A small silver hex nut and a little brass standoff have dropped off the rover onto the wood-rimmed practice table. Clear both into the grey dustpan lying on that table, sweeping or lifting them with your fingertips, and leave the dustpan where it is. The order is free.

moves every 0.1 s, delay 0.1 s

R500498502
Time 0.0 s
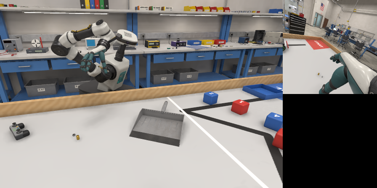C523 R448558455507590457439470427096t515488623i521606624m504606625r487607622l472604602e384535513

Rm500498500
Ri498500500m500481499r500489501l500498501
Ri496500500m500456485r500458494l502476507
Ri495500500m502445462r502437467l506446496
Rm502459456r503449447l507439468
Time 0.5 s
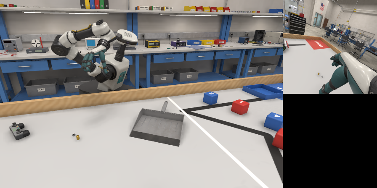C523 R448558455507590458439470427086t515488623i518605624m504573618r487578620l473590608e384535513

Ri498500500m502482469r502476456l505461455
Rl501489465
Rm500499493r500500496l500501483
Rr500500498
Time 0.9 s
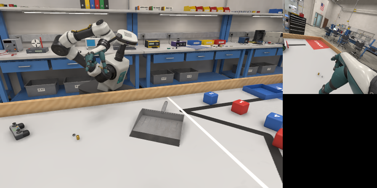C523 R448558455506590457439470427072t515488623i516605624m506544579r490539570l478539564e384535513

R499497501r500501496l501500497
R498493502e498497497
R498487502499500499500r500500498e497490498
R498482503r500500499e497482498
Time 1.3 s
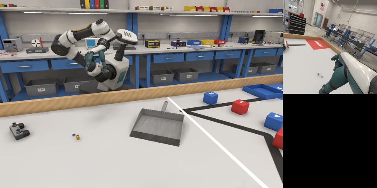C523 R447555455507590457439470427072t515488623i516605624m506544575r490540567l479539560e383532513

R498479503e498476498
R499475502e498471499
R499472502e499468501
R500471502e500467502
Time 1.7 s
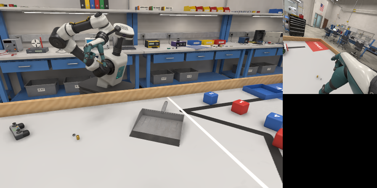C523 R446547455507590457439470427072t515488623i516605624m506544575r490540566l479539560e382524514

R500474502e499470500
R500476501e499472499
R500478501e499474498
R500477501e499473499
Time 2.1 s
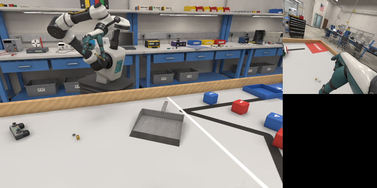C523 R446537455507590457439470427072t515488623i516605624m506544575r490540566l479539560e382510516

R500477502e499473499
R500477502e499473499
R500478502e499474499
R500478501e499475499
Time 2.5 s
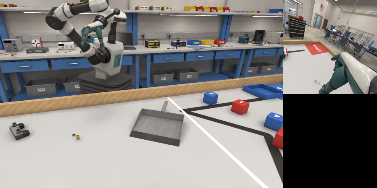C523 R446528456507590457439470427072t515488623i516605624m506544575r490540566l479539560e382498517

R501478501e499476499
R501479501e499476499
R500477502e499475500
R500477502e499475500
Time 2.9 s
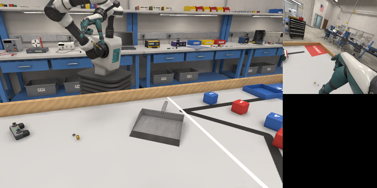C523 R446520455507590457439470427072t515488623i516605624m506544575r490540566l479539560e383486518

R500478502e499476499
R501478501e499476499
R501477501e500476500
R501478501e500477499
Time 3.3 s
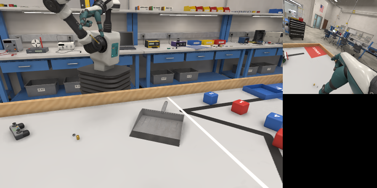C523 R446511455507590457439470427072t515488623i516605624m506544575r490540566l479539560e383475519

R501478501e499477499
R501478501e500477499
R501477501e500477500
R501478501e500478499
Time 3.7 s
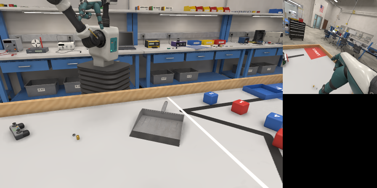C523 R447502455507590457439470427072t515488623i516605624m506544575r490540566l479539560e384464520

R501479501e500478498
R501478501e500477498
R501477501e500476499
R501479501e501477498
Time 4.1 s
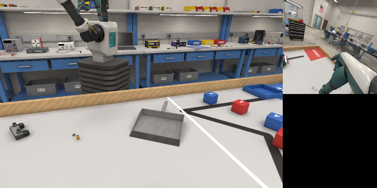C523 R447494455507590457439470427072t515488623i516605624m506544575r490540566l479539560e384454521

R502483501500500501500e500479496
R502487501e500484496
R502491501e499492496
hold
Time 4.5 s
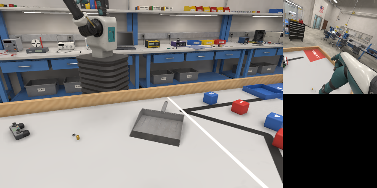C523 R447488455506590457439469427072t515488623i516605624m506544575r490540566l479539560e385444521

R501498501
hold
hold
hold
hold
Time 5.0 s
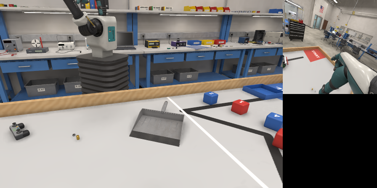C523 R447488455506590457439469427072t515488623i516605624m506544575r490540566l479539560e386444521

R502500501501500499500
R504503501503500497500
R506507501505501494500
R508511502506502492500
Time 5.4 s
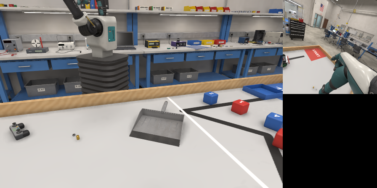C523 R448489455509591459438473426072t515488623i516605624m506544575r490540566l479539560e386444520

R510514502507503491500
R512517503509503489500
R515520504511505486500
R517522504513506484500
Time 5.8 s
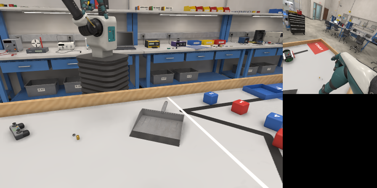C523 R453496456521593469432491427072t515488623i516605624m506544575r490540566l479539560e386447516

R518523505515508483500
R520525506518509482500
R521525507520511480500
R522525507521514479500
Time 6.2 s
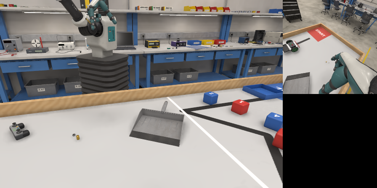C523 R461507458542590486426525438072t515488623i516606624m506543575r490540566l479539560e386452509

R523524508523516479500
R524523507525519478500
R524521506527522478500
R523520504530524479500
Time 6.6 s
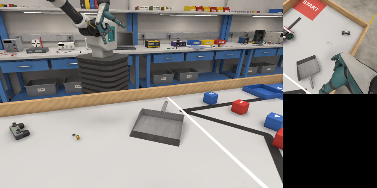C523 R472517461566575500428564472072t515488623i516606624m506543575r490540566l479539560e386463499

R522519501533527480500
R520518496535530481500
R517517492537532482500
R514517487540534483500
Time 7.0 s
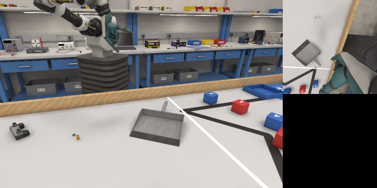C523 R482524460585553499451580534072t515488623i515606624m506543575r490540566l479539560e385477490

R510518481543535485500
R504521474546537487500
R498524468548538489500
R491529463550538490500
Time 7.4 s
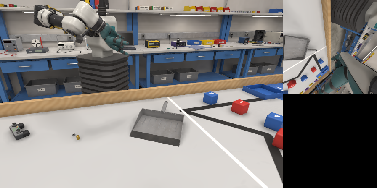C523 R485532450590540481498545589072t515488623i515606624m506543575r490540566l479539560e383496485

R484534458552539490500
R479538454552541490500
R479536453548541491500
R485530456539539493500
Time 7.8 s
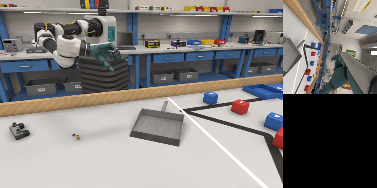C523 R477548431580548465552473581072t515488623i515606624m506543575r490540566l479539560e378516485

R493520462528534496500e494517505
R500511470519529499500e498505502
R502507475516526502500e499500501
R501508478515525503500e500499500
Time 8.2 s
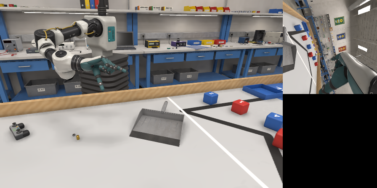C523 R473557414564561453577445533072t515488623i515606624m506543575r490540566l479539560e376525488

R498510482515524503500e500499500
R495512486515523504500e500499500
R492514489515523505500
R489518492515523506500
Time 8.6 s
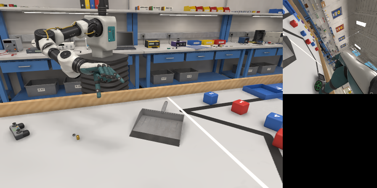C523 R471564406544575451584446492072t515488623i515606624m506543575r490540566l479539560e376524488

R487520494514522506500
R484520497513521507500
R481520499511520508500
R478519499509519509500
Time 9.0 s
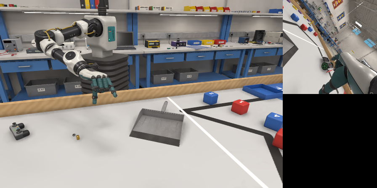C523 R464574404523588457580458456072t515488623i515606624m506543575r490540566l479539560e376525488

R477519500508518509500
R476517502506518508500
R476515503505518509500
R476512504505517509500
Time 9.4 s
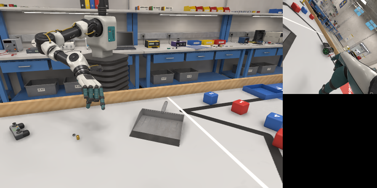C523 R454583404501593464569473433072t515488623i515606624m506543575r490540566l479539560e375529489

R477512506505516508500
R477510507504515507500
R478508508503515507500
R479506508503514507500
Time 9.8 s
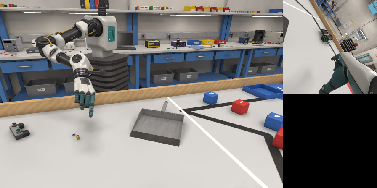C523 R444588406484595472554485417072t515488623i515606624m506543575r490540566l479539560e375533490

R481506509503513506500
R483504509503512506500
R484503510503511506500
R486502510503510505500
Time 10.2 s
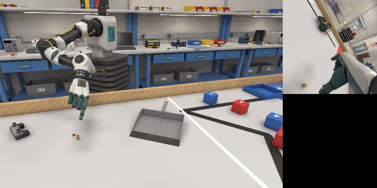C523 R436592409472594481539493408072t515488623i515606624m506543575r490540566l479539560e376537491

R487501509502509505500
R489501508502508504500
R490501508501506504500
R492500507501506503500
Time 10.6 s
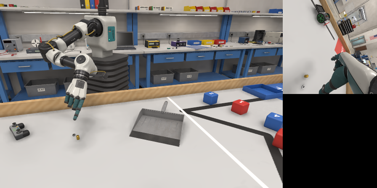C523 R431593413464593488527498404072t515488623i515606624m506543575r490540566l479539560e376540492

R493499506501505503500
R495499505501504502500
R496498504
R498498503500501501500
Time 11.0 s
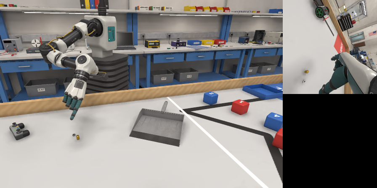C523 R428593415461591491521500402072t515488623i515606624m506543575r490540566l479539560e377542492

R499498502
hold
hold
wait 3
R500496502
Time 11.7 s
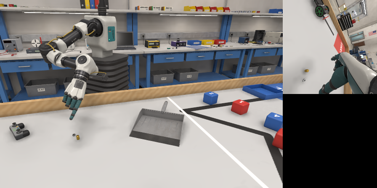C523 R428593415460591491521500402072t515488623i515606624m506543575r490540566l479539560e376541492

hold
hold
R500498502
hold
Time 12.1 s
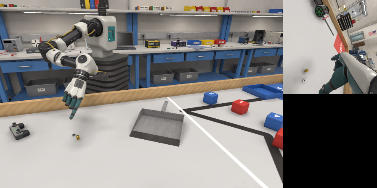C523 R428593415460591491521500402072t515488623i515606624m506543575r490540566l479539560e376540492

hold
R500506501t500508502i500493502
R499516501t500512501i500489501
R499529502t500511501i500488501
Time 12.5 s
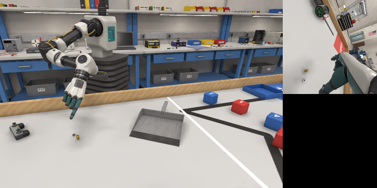C523 R428593415460591491521500402070t515489623i515604624m506543575r490540566l479539560e376542493

R499536502t500510498i500488495
R499540504500500500500t500509493i500488488
R499537503t500512486i500487483
R499528502t501511484i501490487
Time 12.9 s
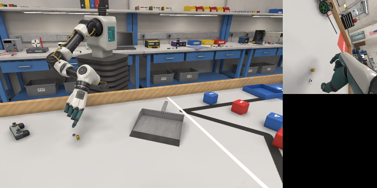C523 R427608416460591492521500402045t515505623i516585620m506543575r490540566l479539560e382558499

R500519502t501512489i501490494
R500508502t501512494i501490498
Rt501510498i501495500
Rt500503499i500496500
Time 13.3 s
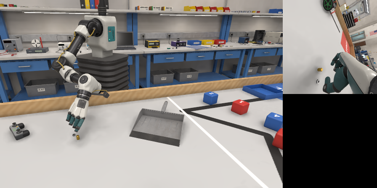C523 R427617416460591492521500402023t517520607i517571608m506543575r490540566l479539560e385565503

R500498501
Rt500499500
Rt500502500
R499503498t500501500i500497499m500500499r500500499l500500499
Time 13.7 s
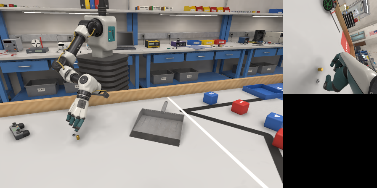C523 R427617417460591492521500402018t517523606i517568608m506543575r490540566l479539560e385565503

R498509496t500501500i500500499m501500500r500501500l500500499
R498517495t500501500i500501500l501500500
R499522496i500501500l500500501
R500522499
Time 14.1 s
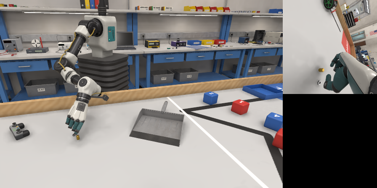C523 R426623415460591492521500402015t517525606i517568607m507543574r490541566l479539559e390568505

R500516501m499500500
R500510501
R500507501r500499500
R500503501
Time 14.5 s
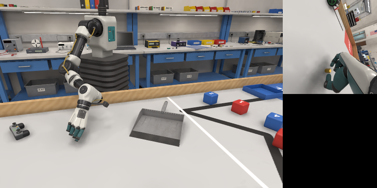C523 R426629414460591492521500402015t517526606i517568607m506543574r490541566l478539560e393571507

hold
hold
Rt501503500i500497500
Rt501505500i500495500
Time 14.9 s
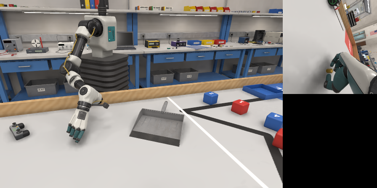C523 R426631414460591492521500402015t517526606i517568607m506543574r490540566l478539560e393572507

hold
Ri500495500
Ri501495500
Rt500501500i501495500
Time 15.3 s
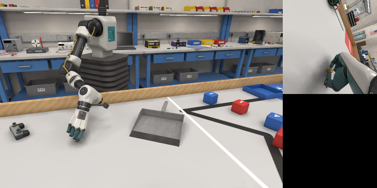C523 R426631414460591492521500402007t518531606i518563608m506543574r490540566l478539560e393572507

Rt500502500i501495500
Rt500503500i500495500
Ri499500500
Rt500501499i500498499m500500499r500500499l501500499
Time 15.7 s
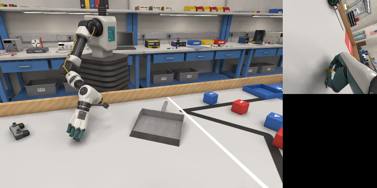C523 R426631414460591492521500402003t517532607i518558608m506543574r490540566l478539560e393572507

Rt501503498i501497498m500500497r500500497l501500497
R500496501
R500492501t500504498i501495498m500500497r500500497l501500497
R500488501m500500497r500500497l501500497
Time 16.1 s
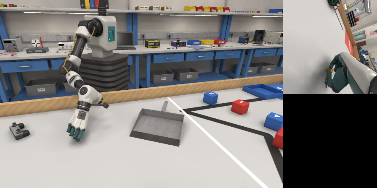C523 R426630414460591492521500402002t518533606i519558608m506543572r490540564l479539557e393571507

R500484501t500503499m500500497r500500497
R500483500m500500497r500500497l500500498
R500485501
R500490501m500500497r500501498l500501498
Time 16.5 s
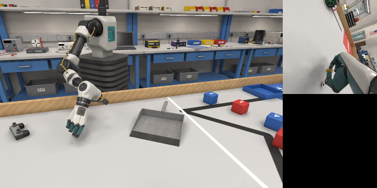C523 R426625414460591491521500402002t518533606i519558608m506543568r490539560l479539554e390569506

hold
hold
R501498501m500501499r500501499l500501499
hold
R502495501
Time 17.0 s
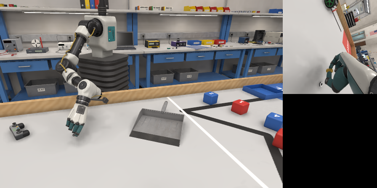C523 R426623414460591492521500402002t518533606i519558608m506544565r490541558l479541553e389568505

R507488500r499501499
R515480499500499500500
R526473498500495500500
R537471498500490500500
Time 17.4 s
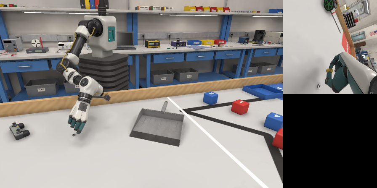C523 R430618414460591491522500402003t518533606i519558608m506544565r490542558l478541552e391568504

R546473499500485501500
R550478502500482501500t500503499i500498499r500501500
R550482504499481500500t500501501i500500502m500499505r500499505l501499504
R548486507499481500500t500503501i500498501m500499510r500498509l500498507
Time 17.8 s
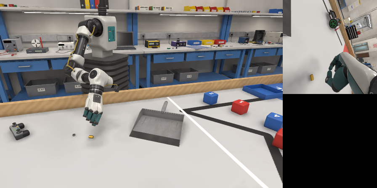C523 R449609413462591483543501410000t518537605i519553606m506544565r490542558l478541552e401569503

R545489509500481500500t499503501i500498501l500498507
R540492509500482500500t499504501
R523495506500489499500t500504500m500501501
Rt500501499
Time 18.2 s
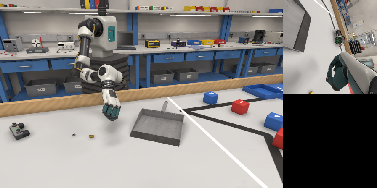C523 R467605415468591474564500423000t517540607i519552608m506543574r490540566l478539560e412572504

Rt501502498i501497498m500500498r500501498l501501498
Rm500500498r500500498l501500498
R493502502501500499500t500499499i500501499
R486506503502501498500t500492502i499509501m500500501r501500500l500500501
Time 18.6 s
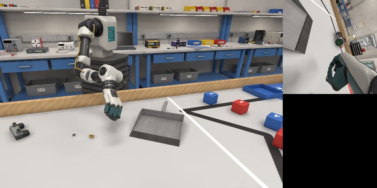C523 R467605415469591473565500424000t518540606i520552607m506543572r490540565l479539558e413572504

R480507504503505496500t499488501i498515501m500500502r500500501
R478506504503511495500t500488501i498514500
R480505503504515494500t500492501r500500501
R482504503504517493500t500496500
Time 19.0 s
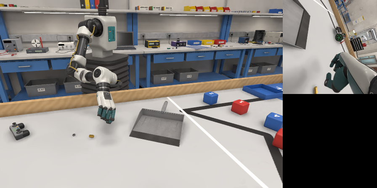C523 R459609416472594480557500418012t517528607i518566608m506543574r490540565l479539559e405571504

R484503503504518493500t500499499
R484503503503518493500
R486503502503517493500
R485503503503517493500
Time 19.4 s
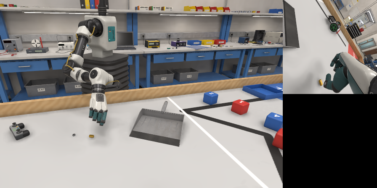C523 R453611418478597491535499406015t517526606i517568607m506543574r490540566l479539559e399569503

R486503503502517493500
R485504503501518492500
R485504503501518492500
R484505503501517493500
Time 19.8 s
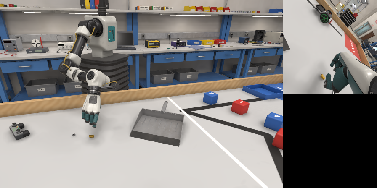C523 R447614419488599498510499401015t517526606i517568607m506543574r490540566l479539559e395568503

R483508503500515493500
R481510503500513493500
R483511503500508494500
R486511503
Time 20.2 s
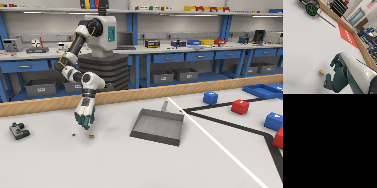C523 R441618420498600500490500401015t517526606i517568607m506543574r490540566l479539559e388566503

R492507502500501498500
R497502502
hold
hold
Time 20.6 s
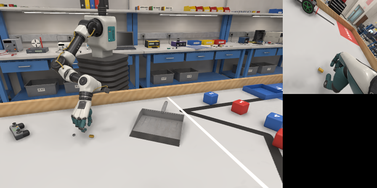C523 R438621420501600500488500401015t517526606i517568607m506543574r490540566l479539559e384564504

hold
R505503499
R509508497
R511516497500500501500
R508521498
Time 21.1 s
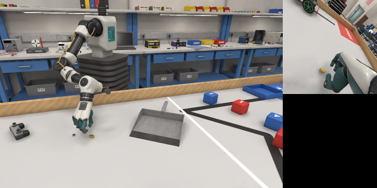C523 R439623419501600500488500401015t517526606i517568607m506543574r490540566l479539559e387567504

R505520500
R502514500
R501510501499500500500
R500507501
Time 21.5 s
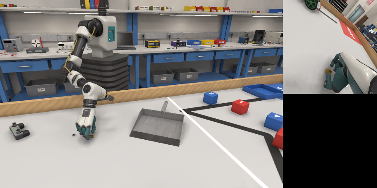C523 R442631419499600501488500401015t517526606i517568607m506543574r490540566l479539559e395572507

hold
R500500501
hold
Rt500505500i500495500
hold
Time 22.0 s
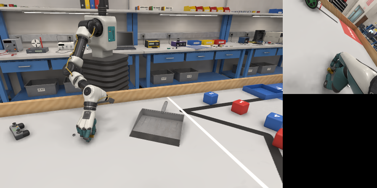C523 R442633418499600500488500401015t517526606i517568607m506543574r490540566l479539559e397573508

hold
Ri500496500
Ri500496500
Rt500501500i500496500
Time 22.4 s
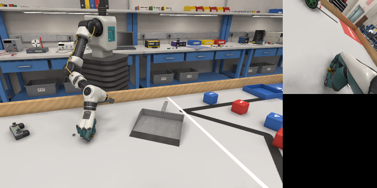C523 R442633418499600500488500401007t517531606i518563607m506543574r490540566l479539559e397573508

Rt500503500i500496500
Rt500503500i500496500
Ri500500501
Rt500501499i500499499m500500499
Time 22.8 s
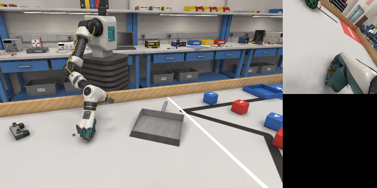C523 R442633418499600500488500401003t517533607i518559608m506543574r490540566l479539559e396573508

Rt501502498i501497498m500500497r500500497l500500497
Rl501500497
R500496501t501503499i501496499m500500497r500500497
R500493501t500503499m500500497r500500497l501501498
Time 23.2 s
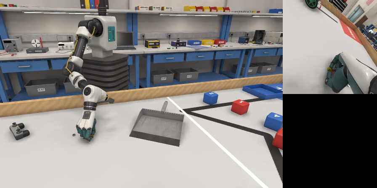C523 R442633418499600500488500401003t518534606i519559607m506543572r490540564l479539557e396573508

R500489501m500500497l500500498
R500485501m500500497r500500497l500500498
R500484501i500496498m500500497r500500497l500500498
R501484501
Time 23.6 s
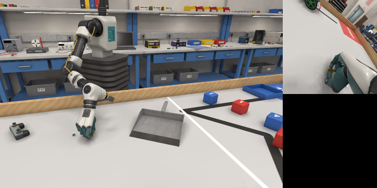C523 R442630419499600500488500401003t518534606i519559608m506543568r490540561l479540555e395572507

R501488501m500501498r500501498l500501498
R500493501
hold
Rm500500499r499502499l500501500
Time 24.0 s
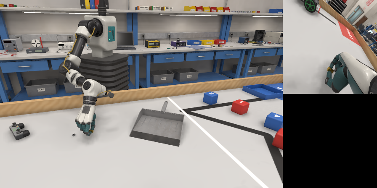C523 R442626418499600500488500401003t518534606i518558608m506544565r491541558l479540552e393570506

hold
R501497501
R504490500
R510482499500499500500
R519474497500495503500
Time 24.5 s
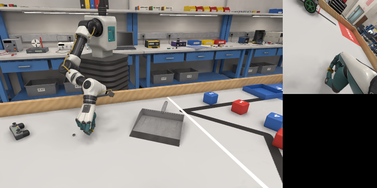C523 R443624418499600500488500401003t518534606i518558608m506544565r490542557l478541552e393570506

R527471497500490505500
R532472498500486508500
R532477499500484510500
R532483500500484510500
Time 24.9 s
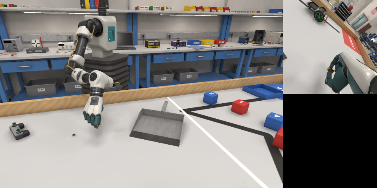C523 R454613417491600499503500400003t518534606i518558608m506544565r490542557l478541552e402570503

R530486501499484510500
R528488503497484510500
R528489505496484510500
R527491506496484509500
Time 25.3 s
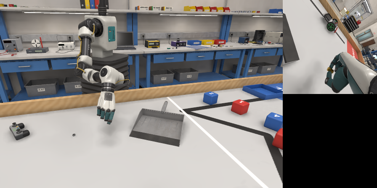C523 R465608416477597494526500403003t518534606i518558608m506544565r490542557l478541552e416571504

R527492506497484508500
R527493507496483507500
R527493508496483507500
R526495510496482506500
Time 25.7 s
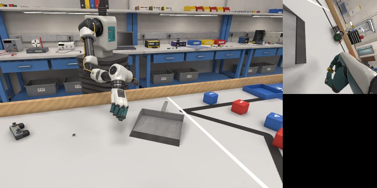C523 R477606418469594483548500412003t518534606i518558608m506544565r490542557l478541552e427572506

R526496511497482504500
R526497512498482502500
R527497513499481501500
R526498514499481500500
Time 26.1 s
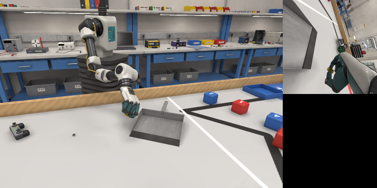C523 R488605421470591472569500427003t518534606i518558608m506544565r490542557l478541552e432574510

R526500516500481499500
R525502517500481499500
R525503518500481500500
R524505520500481500500
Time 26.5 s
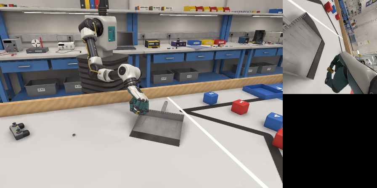C523 R499606427479591464586500449003t518534606i518558608m506544565r490542557l478541552e434575512

R524506521500481500500
R523510523500481500500
R522513524500481499500
R520519524501482499500
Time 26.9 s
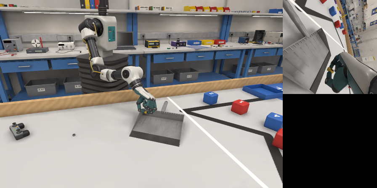C523 R509610435489591459597500474003t518534606i518558608m506544565r490542557l478541552e437576515

R519525524501482500500
R515530521500483500500
R511532517500486500500
R505526510500492500500
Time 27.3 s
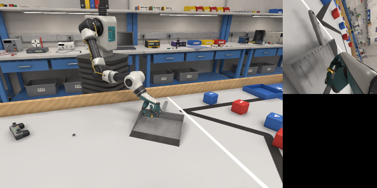C523 R517621444499591458600500499003t518534606i518558608m506544565r490542557l478541552e439578519

R502518505
R500511503
R500507502t500502499
Rt500501500i500499500
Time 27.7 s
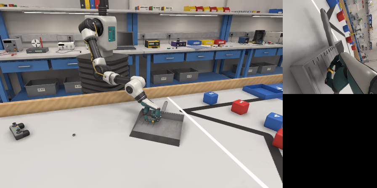C523 R518629446501591459600500503003t518534606i518558608m506544565r490542557l478541552e440578520

R500499501t500499500i500501500
Rt500497500i500503500
Rt500495500i500505499
Rt500492501i499509500m500499504r500499504l500499502
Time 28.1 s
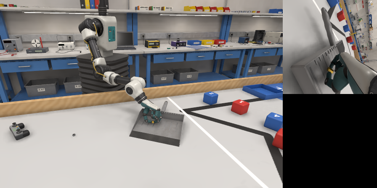C523 R519630445501591459600500503006t518532606i518561608m506544565r490542557l478541552e440578520

Rt500495501i499507500m500500506l500498505
Rt499498500i499504500m500499507
Rm500500505r500500502l500500503
Rm500500504r500500502l501500502
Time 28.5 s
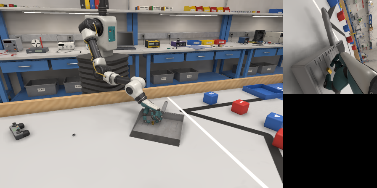C523 R518630446501591459600500503015t517526607i517568608m506543571r490541561l478539557e440578520

Rr500500502l501499502
Rr500500502l501499502
Rr500500502
hold
R500495501t500502500i500499500r500499502
R499489501t501504499i501496499m500500497r500499499l500501498
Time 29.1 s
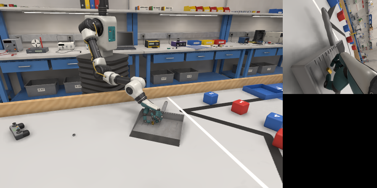C523 R518630446501591459600500503015t517526606i517568607m506544574r490541565l479539559e440578520

R497481499t500501500i500499500m499500500r500499501l500501500
R495473497t500503499i500497499m500500498r500500499l500500499
R489467491t500498501i500501501m500500502r500500501l500500501
R480463484t500498500r500500501
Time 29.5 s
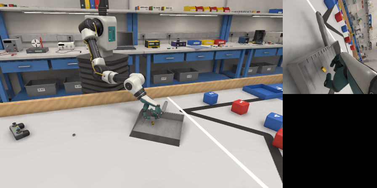C523 R517622444501591458600500503011t517529606i517566607m506544572r490540565l478539559e438578519

R471465478501501500500
R465470474t500499500
R460477473500501500500
R456483474
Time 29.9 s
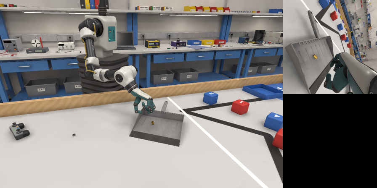C523 R505609435501591459600500502013t517527606i518567608m506544574r490540566l478540559e428575510

R454488476500501500500
R452491477
R450494480500501500500
R449496482500502499500
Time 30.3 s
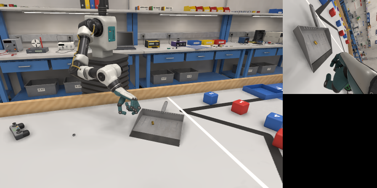C523 R485605425500591459600500501013t517527606i518567608m506544574r490540566l478540559e410569501

R449499485501502500500
R448501487502501500500
R447503489504501500500
R446505491506501500500
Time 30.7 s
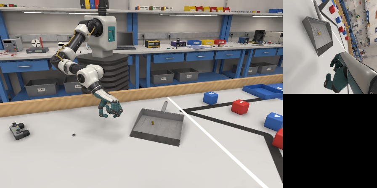C523 R464606418500592460600500499013t517527606i518567608m506544574r490540566l478540559e389556495

R447507494508501500500
R447509497510501500500
R448511500510501500500
R449513502510501500500
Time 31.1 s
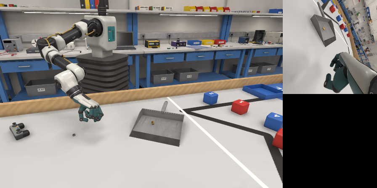C523 R442610416499596471600500497013t517527606i518567608m506544574r490540566l478540559e376535490

R452515505509501500500
R458517507507500500500
R467516508505500500500
R478513508
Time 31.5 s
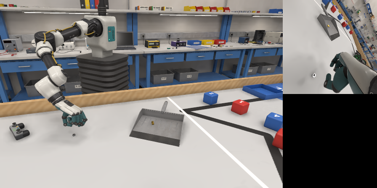C523 R423618418500598481600500497013t517527606i518567608m506544574r490540566l478540559e375528489

R488507506
hold
R499499502
R500498502
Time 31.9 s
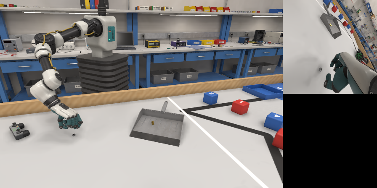C523 R419621419500598483600500496013t517527606i518567608m506544574r490540566l478540559e374530490

hold
R501498503
R502502505503500500500
R503507507506501500500
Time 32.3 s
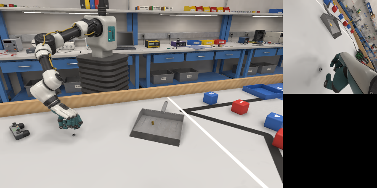C523 R419621419500599483600500497013t517527606i518567608m506544574r490540566l478540559e374530490

R503512506509501500500
R502514505511501500500
R502517505510501500500
R502517504506500500500
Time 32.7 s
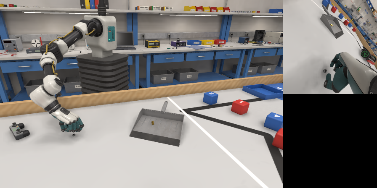C523 R420627421500600496600500495013t517527606i518567608m506544574r490540566l478540559e379542492

R502513503
R501508503501500501500
R500503503
R500500503
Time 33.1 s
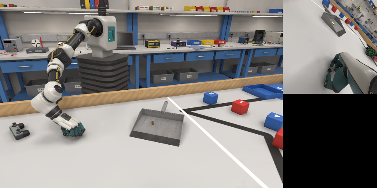C523 R420633422500600501600500495013t517527606i518566607m506544574r490540566l478540559e388550492

hold
Rt500505500i500496501
hold
Ri500496501
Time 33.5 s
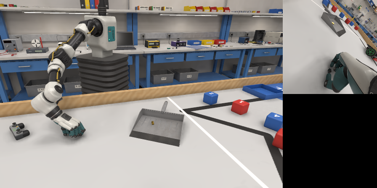C523 R421633422500600501600500495010t517529606i518565607m506544574r490540566l478540559e389551492

Ri500495500
Rt500502500
Ri500496501
Rt500503500i500496501
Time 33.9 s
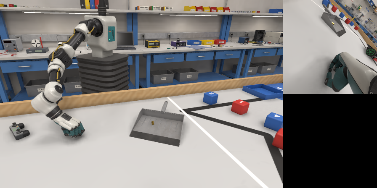C523 R421633422500600501600500495004t517533606i518560607m506544574r490540566l478540559e389551492

Ri500496501
Rt500499500i500499500
Rt501501498i501498498m500500499r500500499l501500499
Rt501503498i501497498m500500497r500500497l501500497
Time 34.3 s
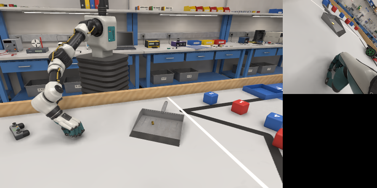C523 R421633422500600501600500495003t517533607i518559608m506544574r490540566l478540559e389551491

R498496502
R499491502499500500500m500500497r500500497
R499486502t500503499i500497499m500500497r500500497l500500498
R500483503m500500497l500500498
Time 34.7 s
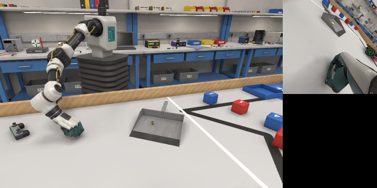C523 R420632422500600500600500495002t518534606i519558607m506544571r490540563l479540556e388550492

R500483503i500496499m500500497r500500497l500501498
R500485503
R500490502t500504499m500500497r500501498l500501498
R501494502
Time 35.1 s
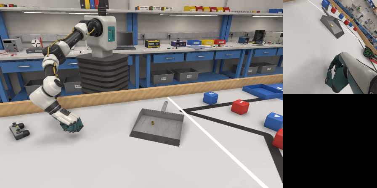C523 R420626422500600500600500495002t518534606i518558608m506544567r490540560l478541554e382545492

hold
Rm500501499r500501499
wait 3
R500497503
hold
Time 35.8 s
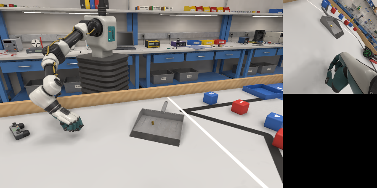C523 R420626422500600500600500495002t517534606i518558608m506545565r490542558l478541553e381544491

hold
hold
R507492503
R515486505
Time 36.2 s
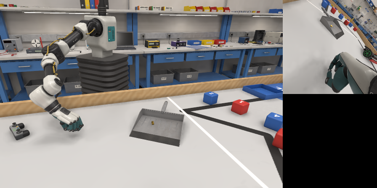C523 R420626422500600500600500495002t517534606i518558608m506545565r490542558l478541553e381544491

R527481507497499500500
R537479509494498500500
R545480510490497500500
R550483511486496500500
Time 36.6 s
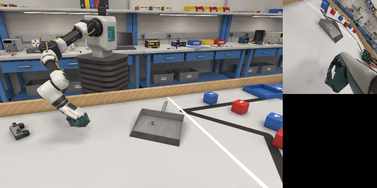C523 R430620424500600496600500497002t517534606i518558608m506545565r490542558l478541553e377539491

R552487512483495499500
R552489513483495499500
R553491513483495498500
R554492511485494498500
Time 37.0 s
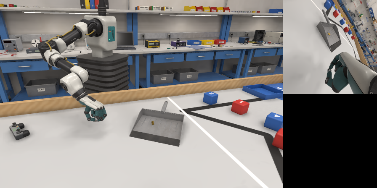C523 R451615427500597476600501503002t517534606i518558608m506545565r490542558l478541553e376541492

R554494510489494499500
R554495510493494500500
R554497510496494500500
R553499510498494500500
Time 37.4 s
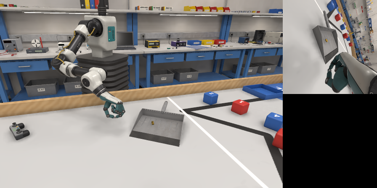C523 R473612430504592461599500511002t517534606i518558608m506545565r490542558l478541553e390562499

R553501511499494500500
R553503511499494499500
R552505511499494499500
R552508511499494500500
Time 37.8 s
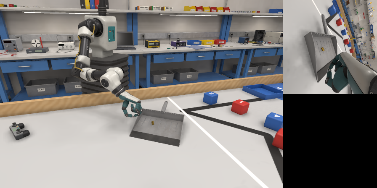C523 R496613433508591460598500520002t517534606i518558608m506545565r490542558l478541553e415572504

R551512511499495500500
R548515510499496500500
R541519509499497500500
R532522507499497500500
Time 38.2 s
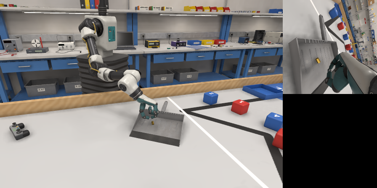C523 R517619437511591460596500527002t517534606i518558608m506545565r490542558l478541553e439570509

R519520505
R509515503
R502511502
R500507502t501502499r500501499
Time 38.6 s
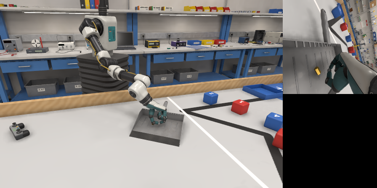C523 R527628439512591460595501530002t517534606i518558608m506545565r490542558l478541553e453563509

R500502502t500501500i500499500r500501500
R500499502t500499500i500501500r500499500
Rt500496501i500504500r500499500
Rt500495501i500505499
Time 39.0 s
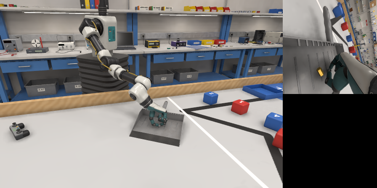C523 R528630439512591460595500530003t517533607i518558608m506545565r490542558l478541553e454562509

Rt500492501i499508500m500499504r500500503l500499502
Rt500496499i499506500m500500506r500500504l500499504
Ri499503500m500500506r500499503l500499503
Rt500501499m500500505r500500502
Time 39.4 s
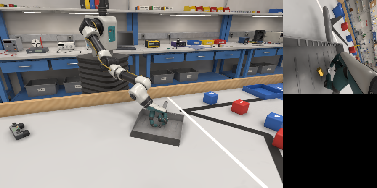C523 R528630439512591460595500530014t517526607i518566608m506544568r490541560l478540555e454562509

Rm500499504r500500502l500500502
Rr500500502
Rr500500502
Rr500500502l501500502
Rr500500502
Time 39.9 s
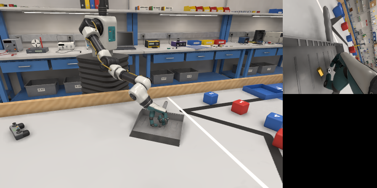C523 R527630439512591460595500530013t517527606i517567608m506543574r490541564l478540559e454562509

hold
Rl500499501
R498498501
hold
Rr500500501
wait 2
R499493502
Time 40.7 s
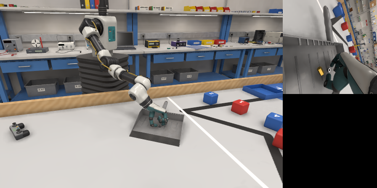C523 R527630438512591460595500530013t517527606i517567608m506543574r490541566l478539560e454562509

R499488502
R499482502
R499475503500500499500t499494500i499506500
R497465504t498487505i498517507
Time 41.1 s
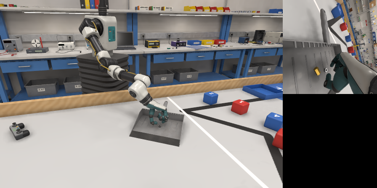C523 R527626439512591460595500530013t517527606i517567608m506543574r490541566l478539560e452564510

R495456506t498482514i498525517
R489452511t499474517i499529515
R483454518t499474511
R479462523t502481503i501508500
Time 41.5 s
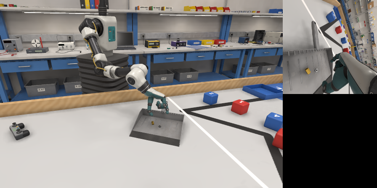C523 R524609442513590459595500530054t516502623i515599625m506543574r490541566l478539560e444569510

R478470525t500492499i500504499
R481482521t499496499
R487489515
R494495508
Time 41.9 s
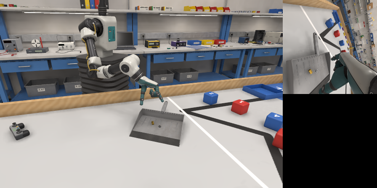C523 R516598450513590459595500530071t515488623i515606624m506543574r490541566l478539560e432575511

R498497504
hold
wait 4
R500499500
hold
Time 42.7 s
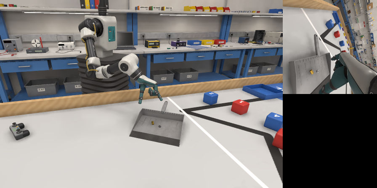C523 R515598452513591460595500530072t515487623i515606624m506543574r490541566l478539560e430576512

hold
hold
hold
hold
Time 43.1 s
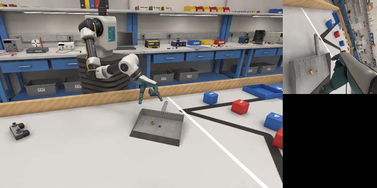C523 R515598451513591460595500530072t515487623i515606624m506543574r490541566l478539560e431576511

hold
hold
hold
hold
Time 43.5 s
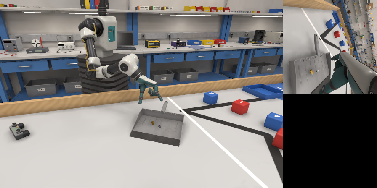C523 R515598451513591460595500530072t515487623i515606624m506543574r490541566l478539560e431576512

done
